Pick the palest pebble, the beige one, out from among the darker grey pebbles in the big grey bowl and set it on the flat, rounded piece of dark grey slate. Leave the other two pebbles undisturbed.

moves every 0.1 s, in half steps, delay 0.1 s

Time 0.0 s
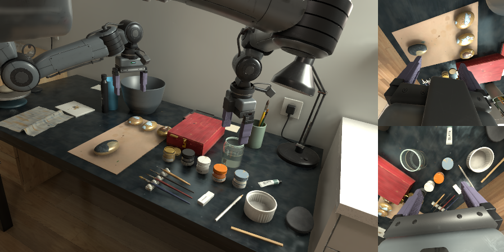C526 R543597439503600506536505407094e545506366 L452593498501600500582499557094e380567451

hold
B501500503
B502501512
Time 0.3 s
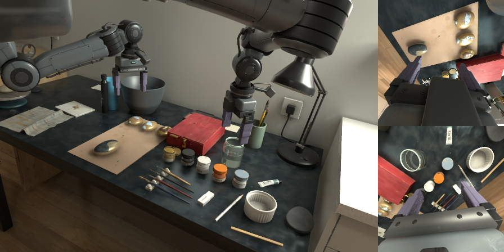C526 R543597440503600506536505407094e545506366 L452593498501600500582499557094e380567451

B504503525
B506504537
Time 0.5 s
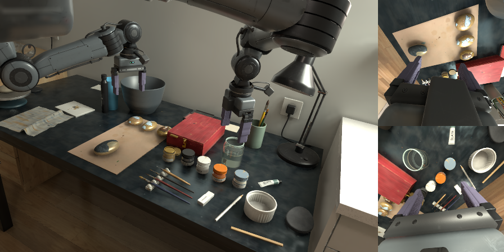C526 R541597445503600506539505408094e546506372 L448593501501600500580499560094e378567451

B507505547
B508506556
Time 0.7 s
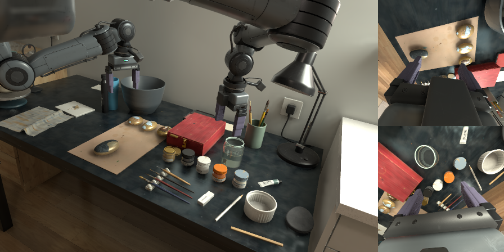C526 R537597457502600506546505411094e547506384 L440593506501600500576499565094e374567451

B510507564
B511508570
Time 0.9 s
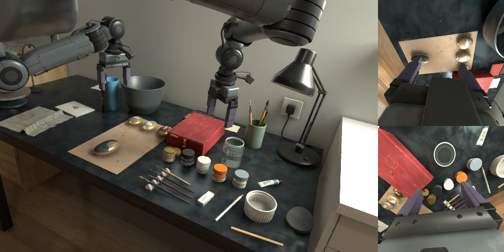C526 R530597472501600506554505416094e547506401 L429593511501600500569499572094e368567451

B511509574
B511509576
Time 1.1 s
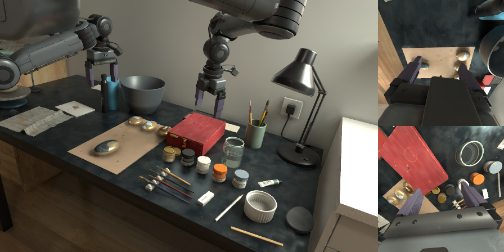C526 R516597493500600507566505425094e545506420 L411593518501600500558499582094e361567449

B512508576
B511508574
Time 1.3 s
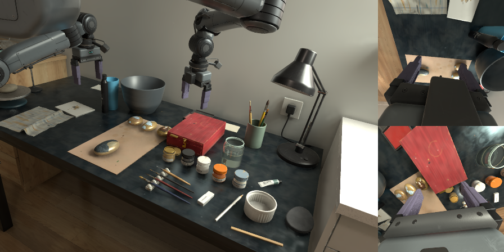C526 R507597505500600507572505431094e540506440 L400593520501600500550499586094e355567447

B511508569
B510507563
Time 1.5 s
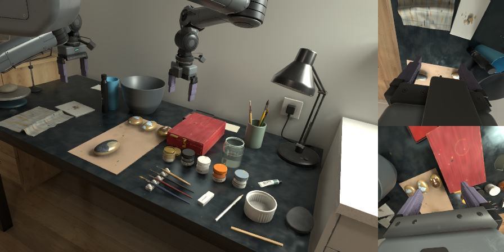C526 R494597519499600507579505439094e534506457 L386593522501600500541499591094e349567444

B508506555
B507505546
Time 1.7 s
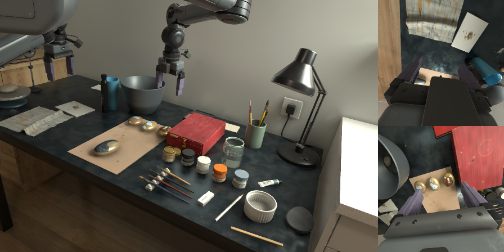C526 R482597529499600507584505446094e527506471 L374593523501600500533499595094e344567442

B505504535
B504502523
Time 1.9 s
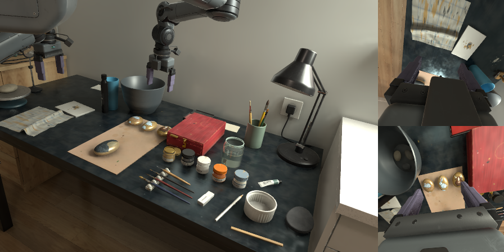C526 R474597535498600506587505451094e523506479 L366593522501600500527499596094e341567440

B502501511
hold
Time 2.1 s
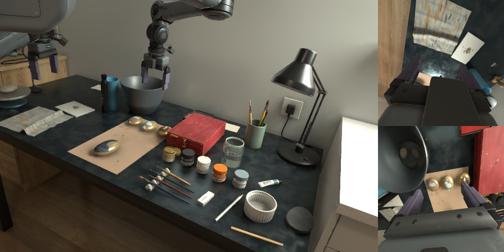C526 R471597537498600506588505453094e521506482 L364593522501600501525499597094e340567439

hold
hold
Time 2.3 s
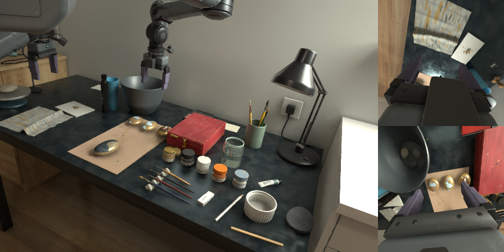C526 R471597536498600506588505453094e521506482 L364593522501600500525499597094e340567439

hold
R492500523506492497487
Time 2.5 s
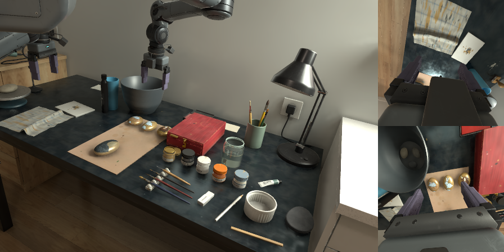C526 R471597536498600507588505453094e521506482 L364593522501600500525499597094e340567439

R482500546514482494474
R474498563517474494500
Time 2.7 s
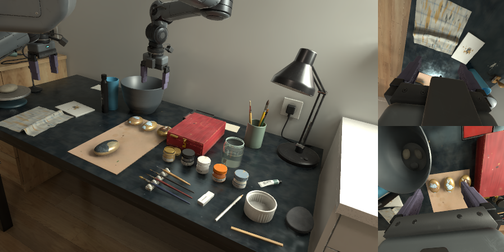C526 R469597543500599513592505461094e519507484 L364593522501600500525499597094e340567439

R472498570515470492462
R470500573515466492500
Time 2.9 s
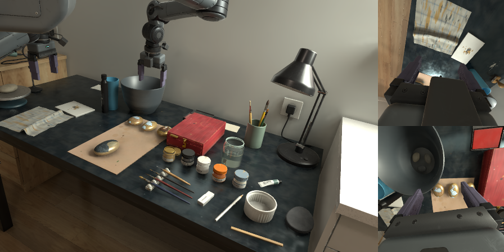C526 R466597549501599517595505470083e516509488 L364593522501600500525499597094e340567439

R468500575514464494500
R471500572511466494500
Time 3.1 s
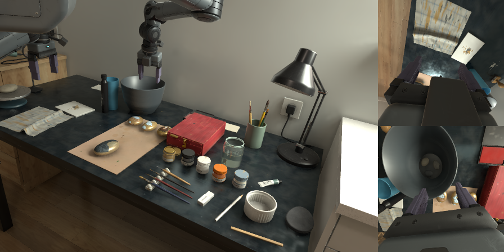C526 R462597557500597522599504484056e512510491 L364593522501600500525499597094e340567439

R471504569510466495500
R472520562506464497500
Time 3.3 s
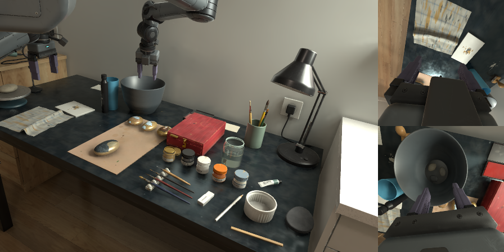C526 R458598566498597526600502500056e508511495 L364593522501600500525499597094e340567439

R476538552503462497500
R480552539500462497500
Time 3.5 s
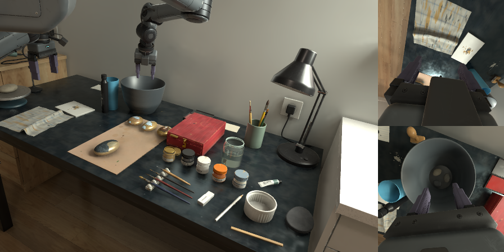C526 R456601570496597526599501511056e503513498 L364593522501600500525499597094e340567439

R485560527500464497500
R489568520499466499500
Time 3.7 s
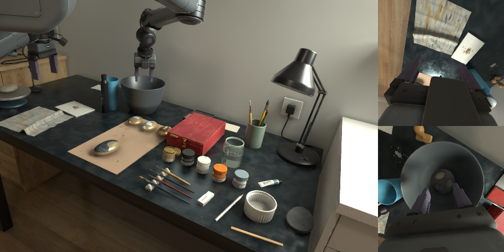C526 R454609574493597524596500528056e499515500 L364593522501600500525499597094e340567439

R491572516496470499500
R493562513497482500500
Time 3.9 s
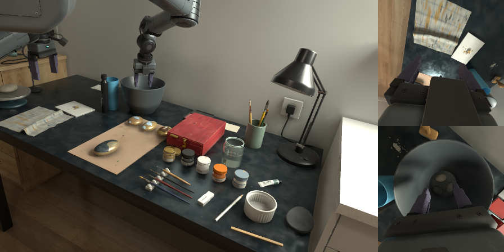C526 R454616576492597522593500536056e494518502 L364593522501600500525499597094e340567439

R495546509500494500500
R500526503
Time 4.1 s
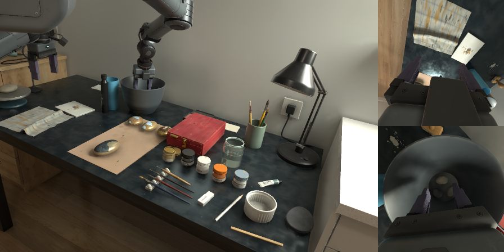C526 R453621577491597521592500539056e490520503 L364593522501600500525499597094e340567439

hold
hold
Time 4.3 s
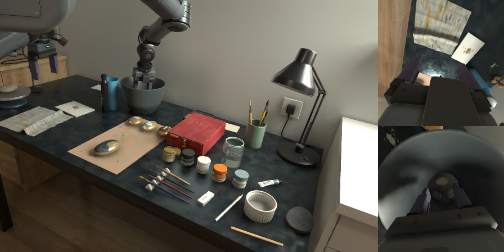C526 R453622577491597522592500539056e490521503 L364593522501600500525499597094e340567439

hold
hold
R500522503
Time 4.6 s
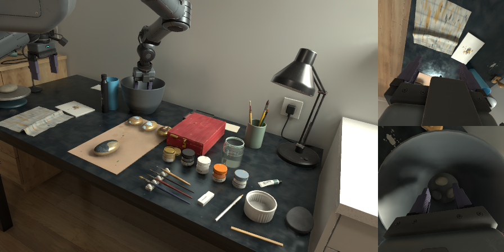C526 R453622577491597522592500539056e490521503 L364593522501600500525499597094e340567439

R499544504
R496558504
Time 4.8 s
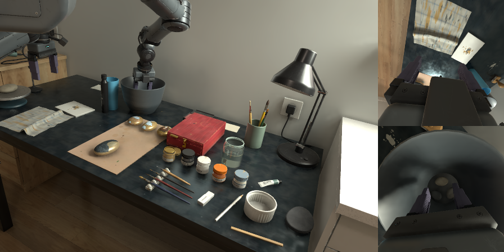C526 R453625577491597522592500538056e487523503 L364593522501600500525499597094e340567439

R497560506
R499548507
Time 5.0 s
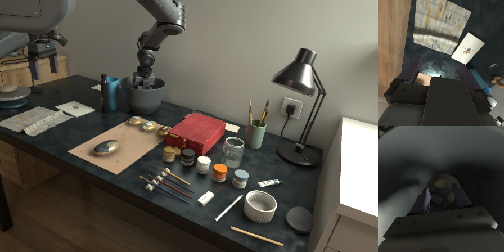C526 R453632578491597521592500539056e482527504 L364593522501600500525499597094e340567439

R499534507
R499528504
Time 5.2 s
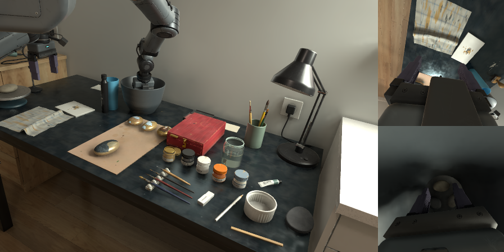C526 R452636579491597522592500538056e478529504 L364593522501600500525499597094e340567439

R500524503
R499514501
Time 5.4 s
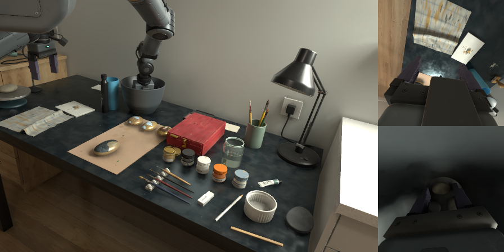C526 R452640579491597522592500539056e474530504 L364593522501600500525499597094e340567439

hold
hold
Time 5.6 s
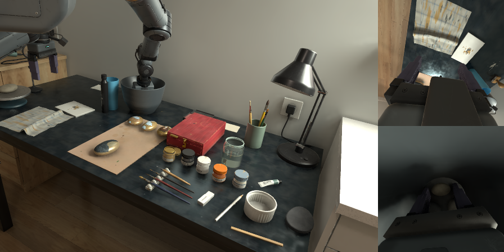C526 R452640579491597522592500539056e474530504 L364593522501600500525499597094e340567439

R500502500500502500494
hold
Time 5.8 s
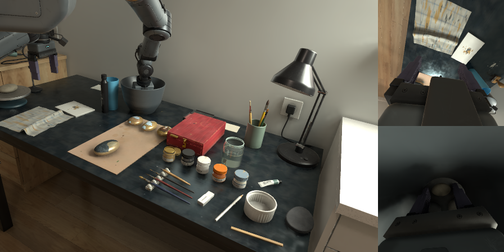C526 R452640579491597522592500538056e474530504 L364593522501600500525499597094e340567439

hold
hold
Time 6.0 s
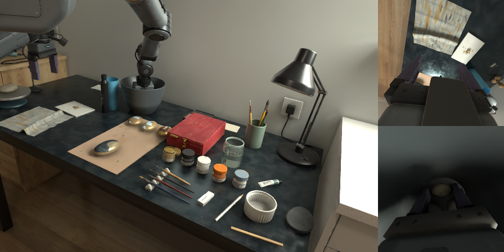C526 R452640579491597521593500538056e474530504 L364593522501600500525499597094e340567439

hold
R501502501501500501494
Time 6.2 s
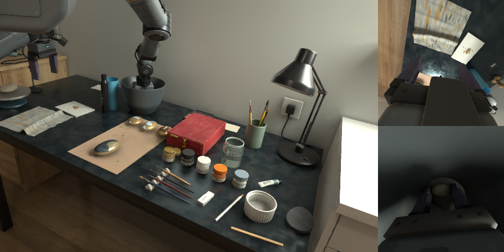C526 R452640579491597521593500538050e474530504 L364593522501600500525499597094e340567439

hold
R500502500500500500494
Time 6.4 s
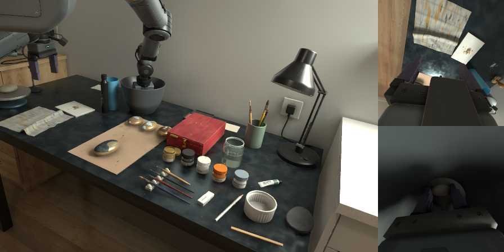C526 R452640579491597522593500538045e474530504 L364593522501600500525499597094e340567439

hold
R500502500500500500494
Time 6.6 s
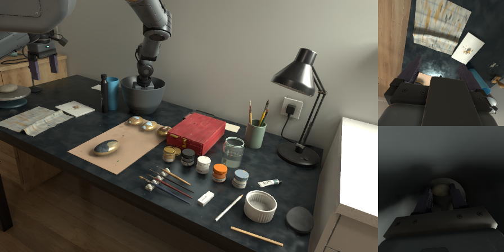C526 R452640579491597522593500538044e474530504 L364593522501600500525499597094e340567439

hold
hold
R500490497
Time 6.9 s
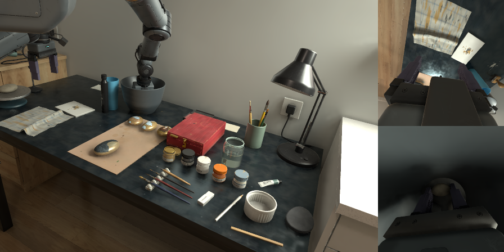C526 R452640579491597522593500538044e474530505 L364593522501600500525499597094e340567439

R501474496
R504452496501500501500
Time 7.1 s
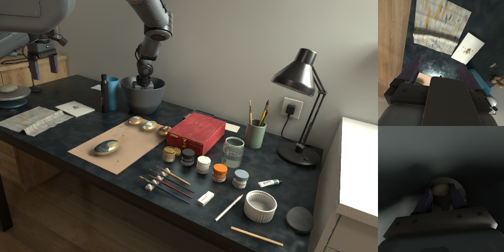C526 R452637578491597522593500538044e477529504 L364593522501600500525499597094e340567439

R504436493
R505420489
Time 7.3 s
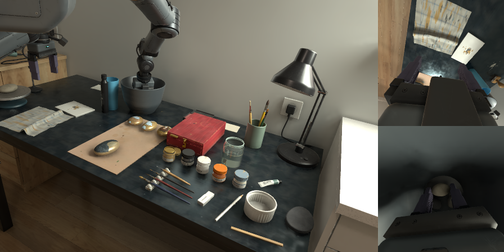C526 R453629577491597523593500538044e485525503 L364593522501600500525499597094e340567439

R505410486
R507404484
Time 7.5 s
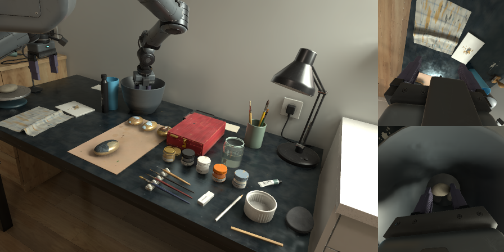C526 R453621576491597523593500538044e492521502 L364593522501600500525499597094e340567439

R508404483
R513414474
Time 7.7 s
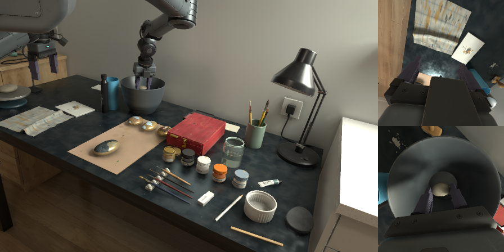C526 R454608574491597523593500538044e498516501 L364593522501600500525499597094e340567439

R520426467e550458479
R524452465
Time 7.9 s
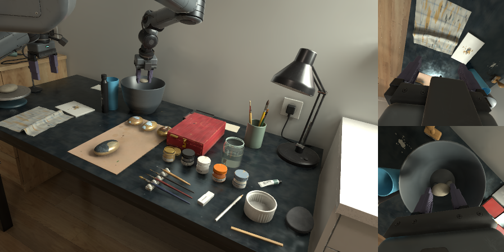C526 R456602571491597523593500538044e504511498 L364593522501600500525499597094e340567439

R522474471
R511492483
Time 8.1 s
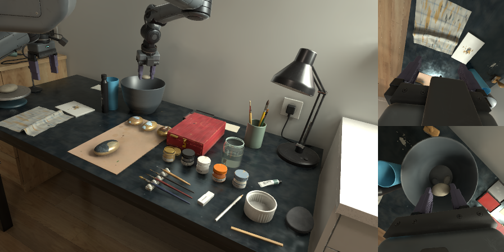C526 R459599568491597523593500538044e507509496 L364593522501600500525499597094e340567439

hold
hold
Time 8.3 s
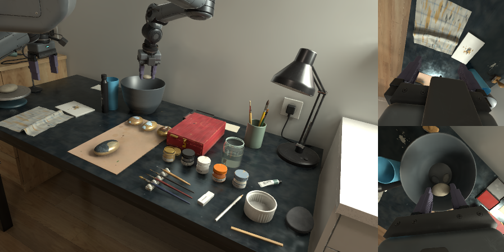C526 R459599567490597522593500538044e508509495 L364593522501600500525499597094e340567439

hold
R508502480501506499500
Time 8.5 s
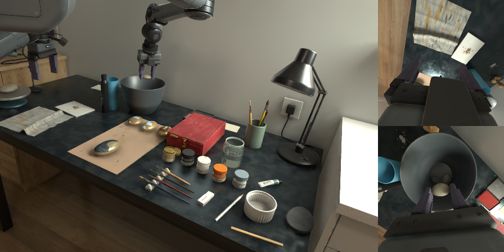C526 R459599567491597522593500538044e508509495 L364593522501600500525499597094e340567439

R517504456503512497500
R528508430504520498500
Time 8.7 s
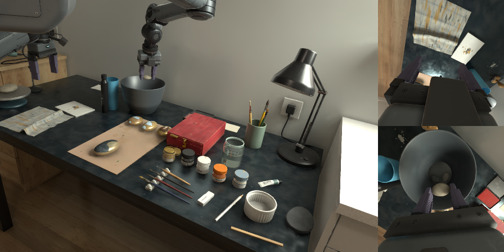C526 R461599562493597524594499534044e511509492 L364593522501600500525499597094e340567439

R534510414504526498500
R537512406504532498500
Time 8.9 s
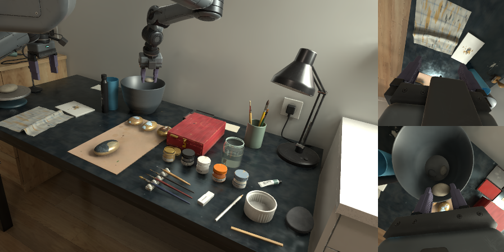C526 R465600553496596526597498524044e517508486 L364593522501600500525499597094e340567439

R540512405504534498500
R540510405504536498500
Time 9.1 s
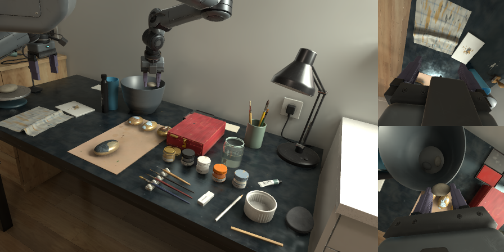C526 R469602543500596528599497511044e523506479 L364593522501600500525499597094e340567439

R541510407503536497500
R543512405503536497500
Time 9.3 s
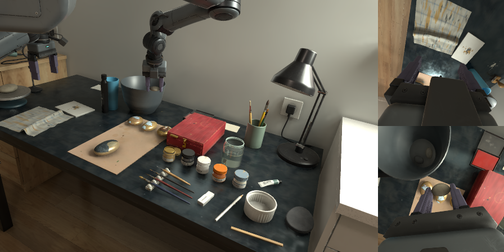C526 R474603532505595529600496497044e527504474 L364593522501600500525499597094e340567439

R545512402506536497500
R547512404504536498500
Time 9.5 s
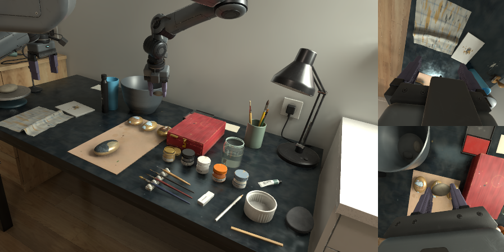C526 R481604519511595530598495480044e530502468 L364593522501600500525499597094e340567439

R547512404504534498500
R548512405503534497500
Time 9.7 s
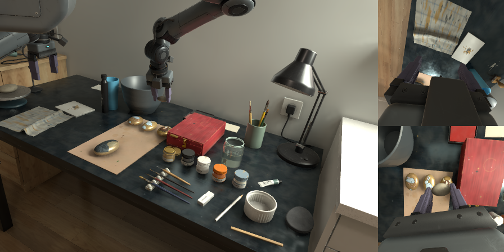C526 R485605511514594530595495470044e533498462 L364593522501600500525499597094e340567439

R550512404501532499500
R550510404503532500500
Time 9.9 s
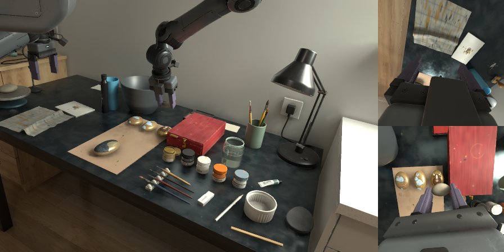C526 R490606501519594529591495458044e535494457 L364593522501600500525499597094e340567439

R552510404503532500500
R552512404501530499500
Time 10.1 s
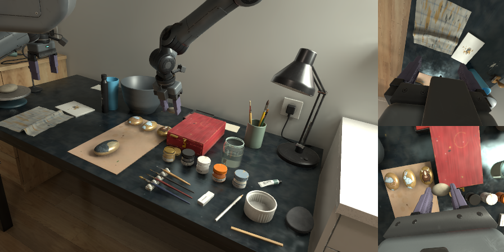C526 R496608490522594527585495447044e536489452 L364593522501600500525499597094e340567439

R552512407501530499500e507464460
R552512407501530499500
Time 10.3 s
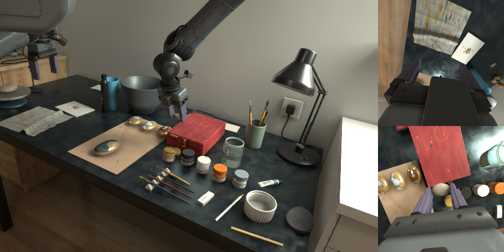C526 R502609480526593525578495438044e537485448 L364593522501600500525499597094e340567439

R554512408501528501500
R557512405501528501500
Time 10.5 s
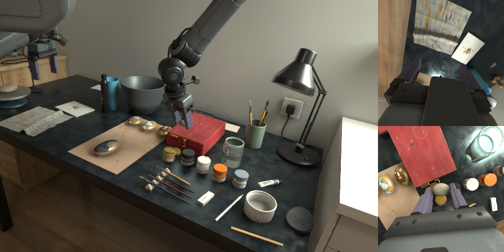C526 R510611467529593522569495428044e537481445 L364593522501600500525499597094e340567439

R557510408503528500500
R557510411503528500500
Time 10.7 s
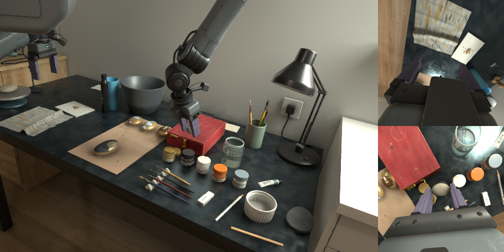C526 R515612459531593520563496422044e537479444 L364593522501600500525499597094e340567439

R560512411500530500500
R562512410500530500500
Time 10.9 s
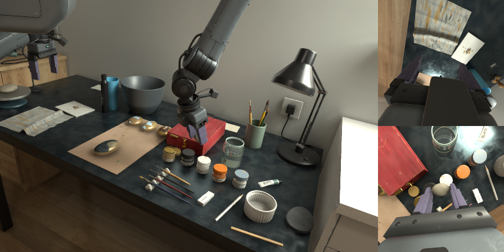C526 R523613447533593516551496414044e537478444 L364593522501600500525499597094e340567439

R564512412501530499500
R565512413501532499500
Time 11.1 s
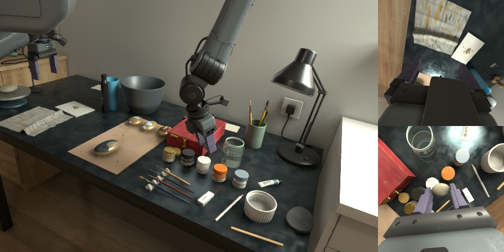C526 R529614440535593513544496410044e537479444 L364593522501600500525499597094e340567439

R565512416501532499500
R571512419501532499500
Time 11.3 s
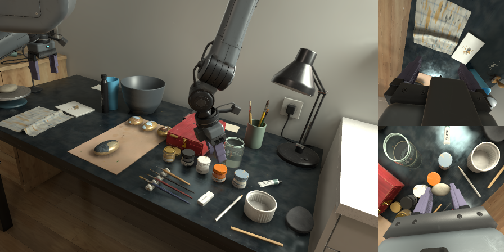C526 R538616428537593509529497404044e537480444 L364593522501600500525499597094e340567439

R576512423501532499500e500520511
R580510427500534500500e500518511
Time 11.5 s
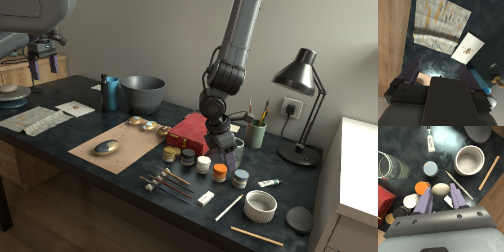C526 R545617422538593506520498402044e537482446 L364593522501600500525499597094e340567439

R583510432501536499500e499518510
R590510442500536497500e500522508
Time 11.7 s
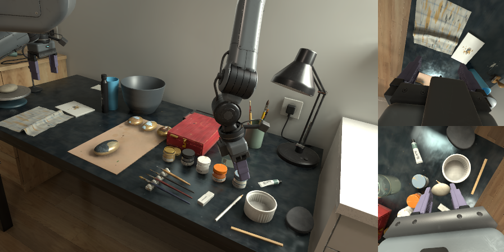C526 R557618413538592500503498400044e537485447 L364593522501600500525499597094e340567439

R595510452500536497500
R599510465500536497500
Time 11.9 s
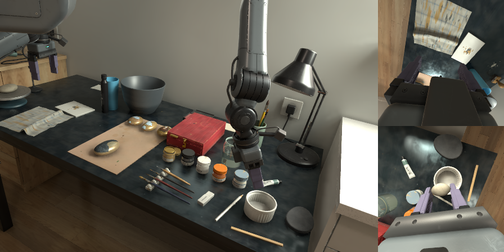C526 R565619409539592496493498400044e537487447 L364593522501600500525499597094e340567439

R600512473500536497500
R600516476500536497500
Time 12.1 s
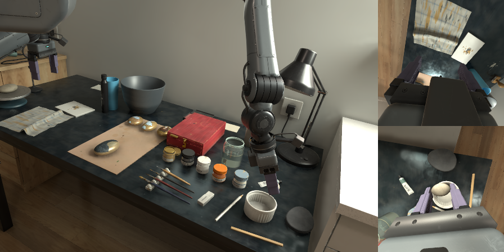C526 R579621406538592489476499403044e537490447 L364593522501600500525499597094e340567439

R594526476500534497500
R570546478500528497500
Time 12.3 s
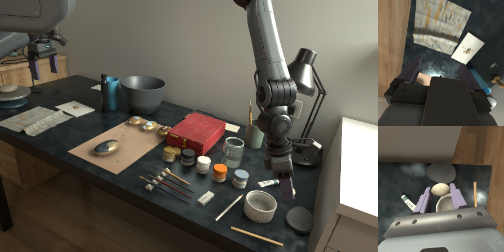C526 R589625403537591485465499407044e537496448 L364593522501600500525499597094e340567439

R543564483501524499500
R520560491501516499500
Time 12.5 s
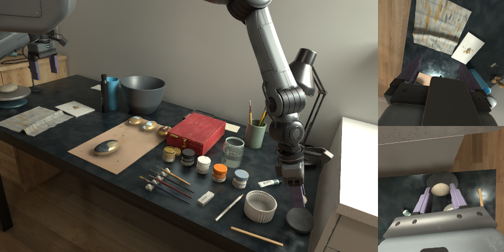C526 R592632402536592482457500410044e536506447 L364593522501600500525499597094e340567439

R508544494500510497500
R504530498500506497500
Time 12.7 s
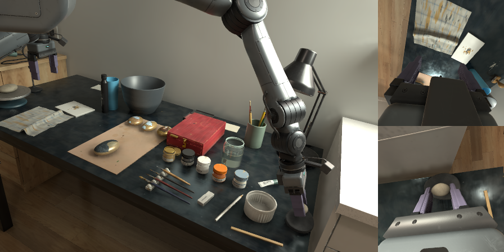C526 R593636401537591481454500411044e534511446 L364593522501600500525499597094e340567439

R501520499500504500500
R501510499500502500500
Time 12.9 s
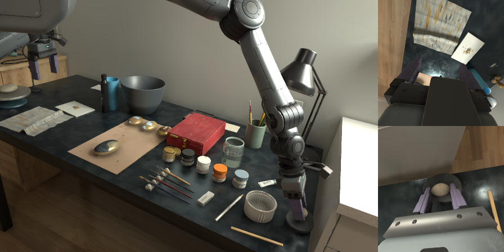C526 R593638401536591481453500412044e534514445 L364593522501600500525499597094e340567439

hold
hold
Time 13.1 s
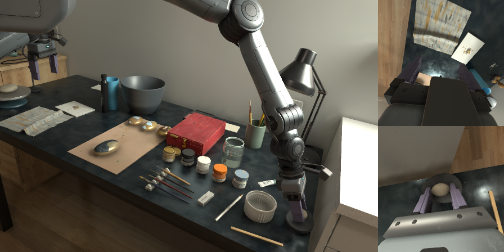C526 R594638401536591481453500412044e533515445 L364593522501600500525499597094e340567439

R500502500
R500504500500500500513
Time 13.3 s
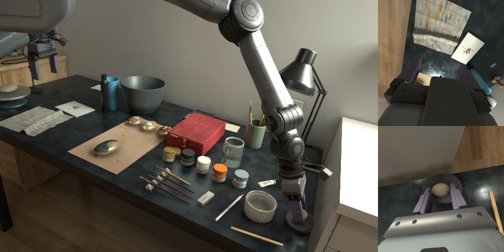C526 R594638401536591481453500412044e533515445 L364593522501600500525499597094e340567439

hold
hold
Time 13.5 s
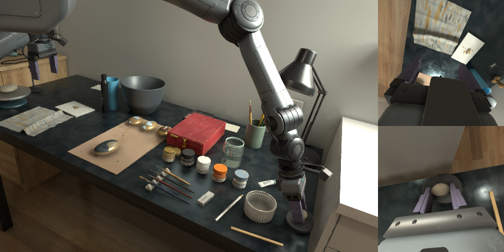C526 R594638401536591481453500412044e533515445 L364593522501600500525499597094e340567439

hold
hold
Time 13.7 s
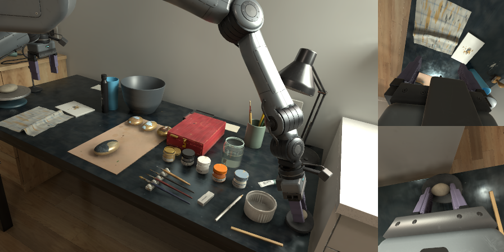C526 R594638401536591481453500412057e533515445 L364593522501600500525499597094e340567439

hold
R499500501
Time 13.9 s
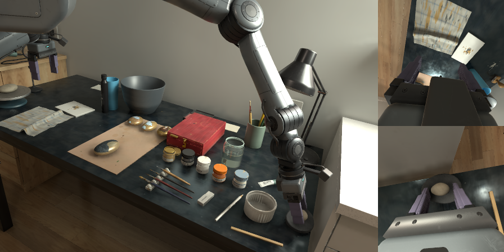C526 R594638401536591481453500412057e533515445 L364593522501600500525499597094e340567439

R497486503
R492468503500500500537
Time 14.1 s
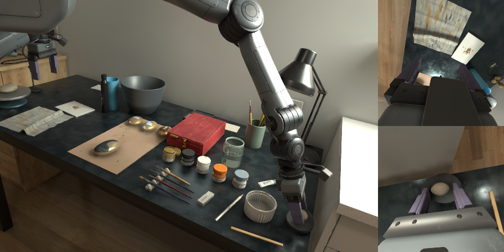C526 R593637401536591481453500412057e534513446 L364593522501600500525499597094e340567439

R486448500
R477434495
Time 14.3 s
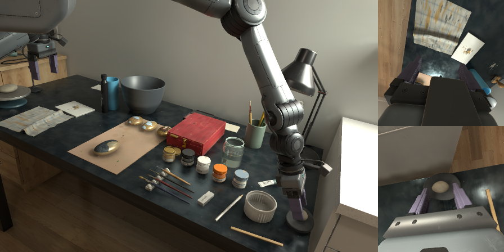C526 R591630401537591481453500412059e535507447 L364593522501600500525499597094e340567439

R470430491
R466434487
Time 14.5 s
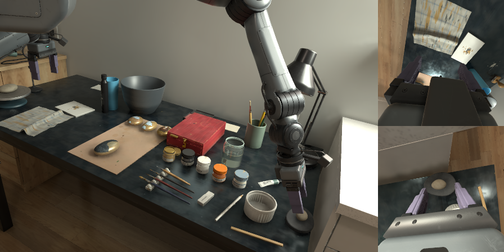C526 R588624400537591481453500412081e537498447 L364593522501600500525499597094e340567439

R470452485
R478468488
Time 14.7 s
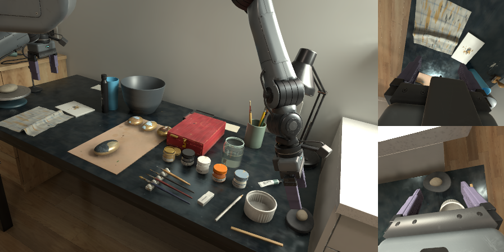C526 R585618399537591481453500412094e537491448 L364593522501600500525499597094e340567439

R489484495
hold
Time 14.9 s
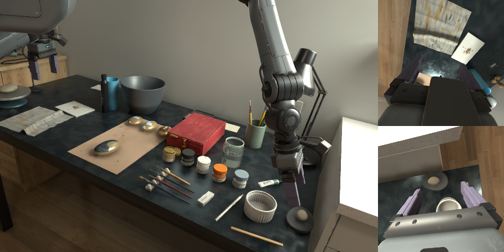C526 R584616398537591481453500412094e537489447 L364593522501600500525499597094e340567439

hold
hold
hold
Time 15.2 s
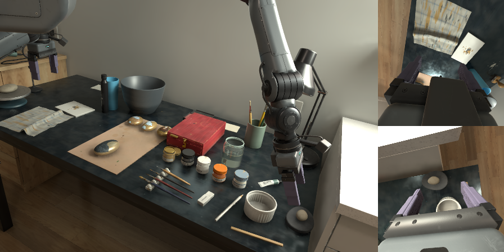C526 R584616398536591481453500412094e537489448 L364593522501600500525499597094e340567439

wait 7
R499500499
hold
hold
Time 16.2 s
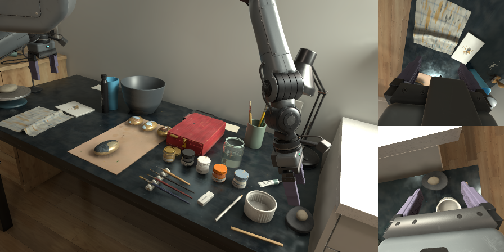C526 R584616398536591481453500412094e537489447 L364593522501600500525499597094e340567439

hold
hold
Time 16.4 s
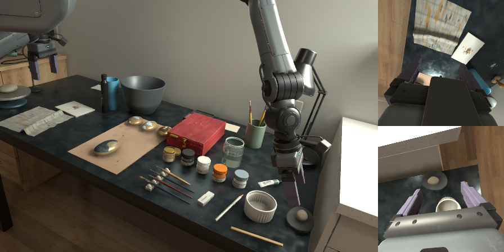C526 R583616398536591481453500412094e537489447 L364593522501600500525499597094e340567439

hold
hold
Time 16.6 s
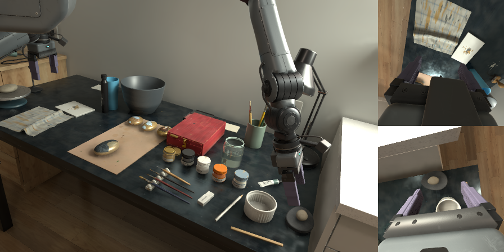C526 R583616398536591481453500412094e537489447 L364593522501600500525499597094e340567439

done
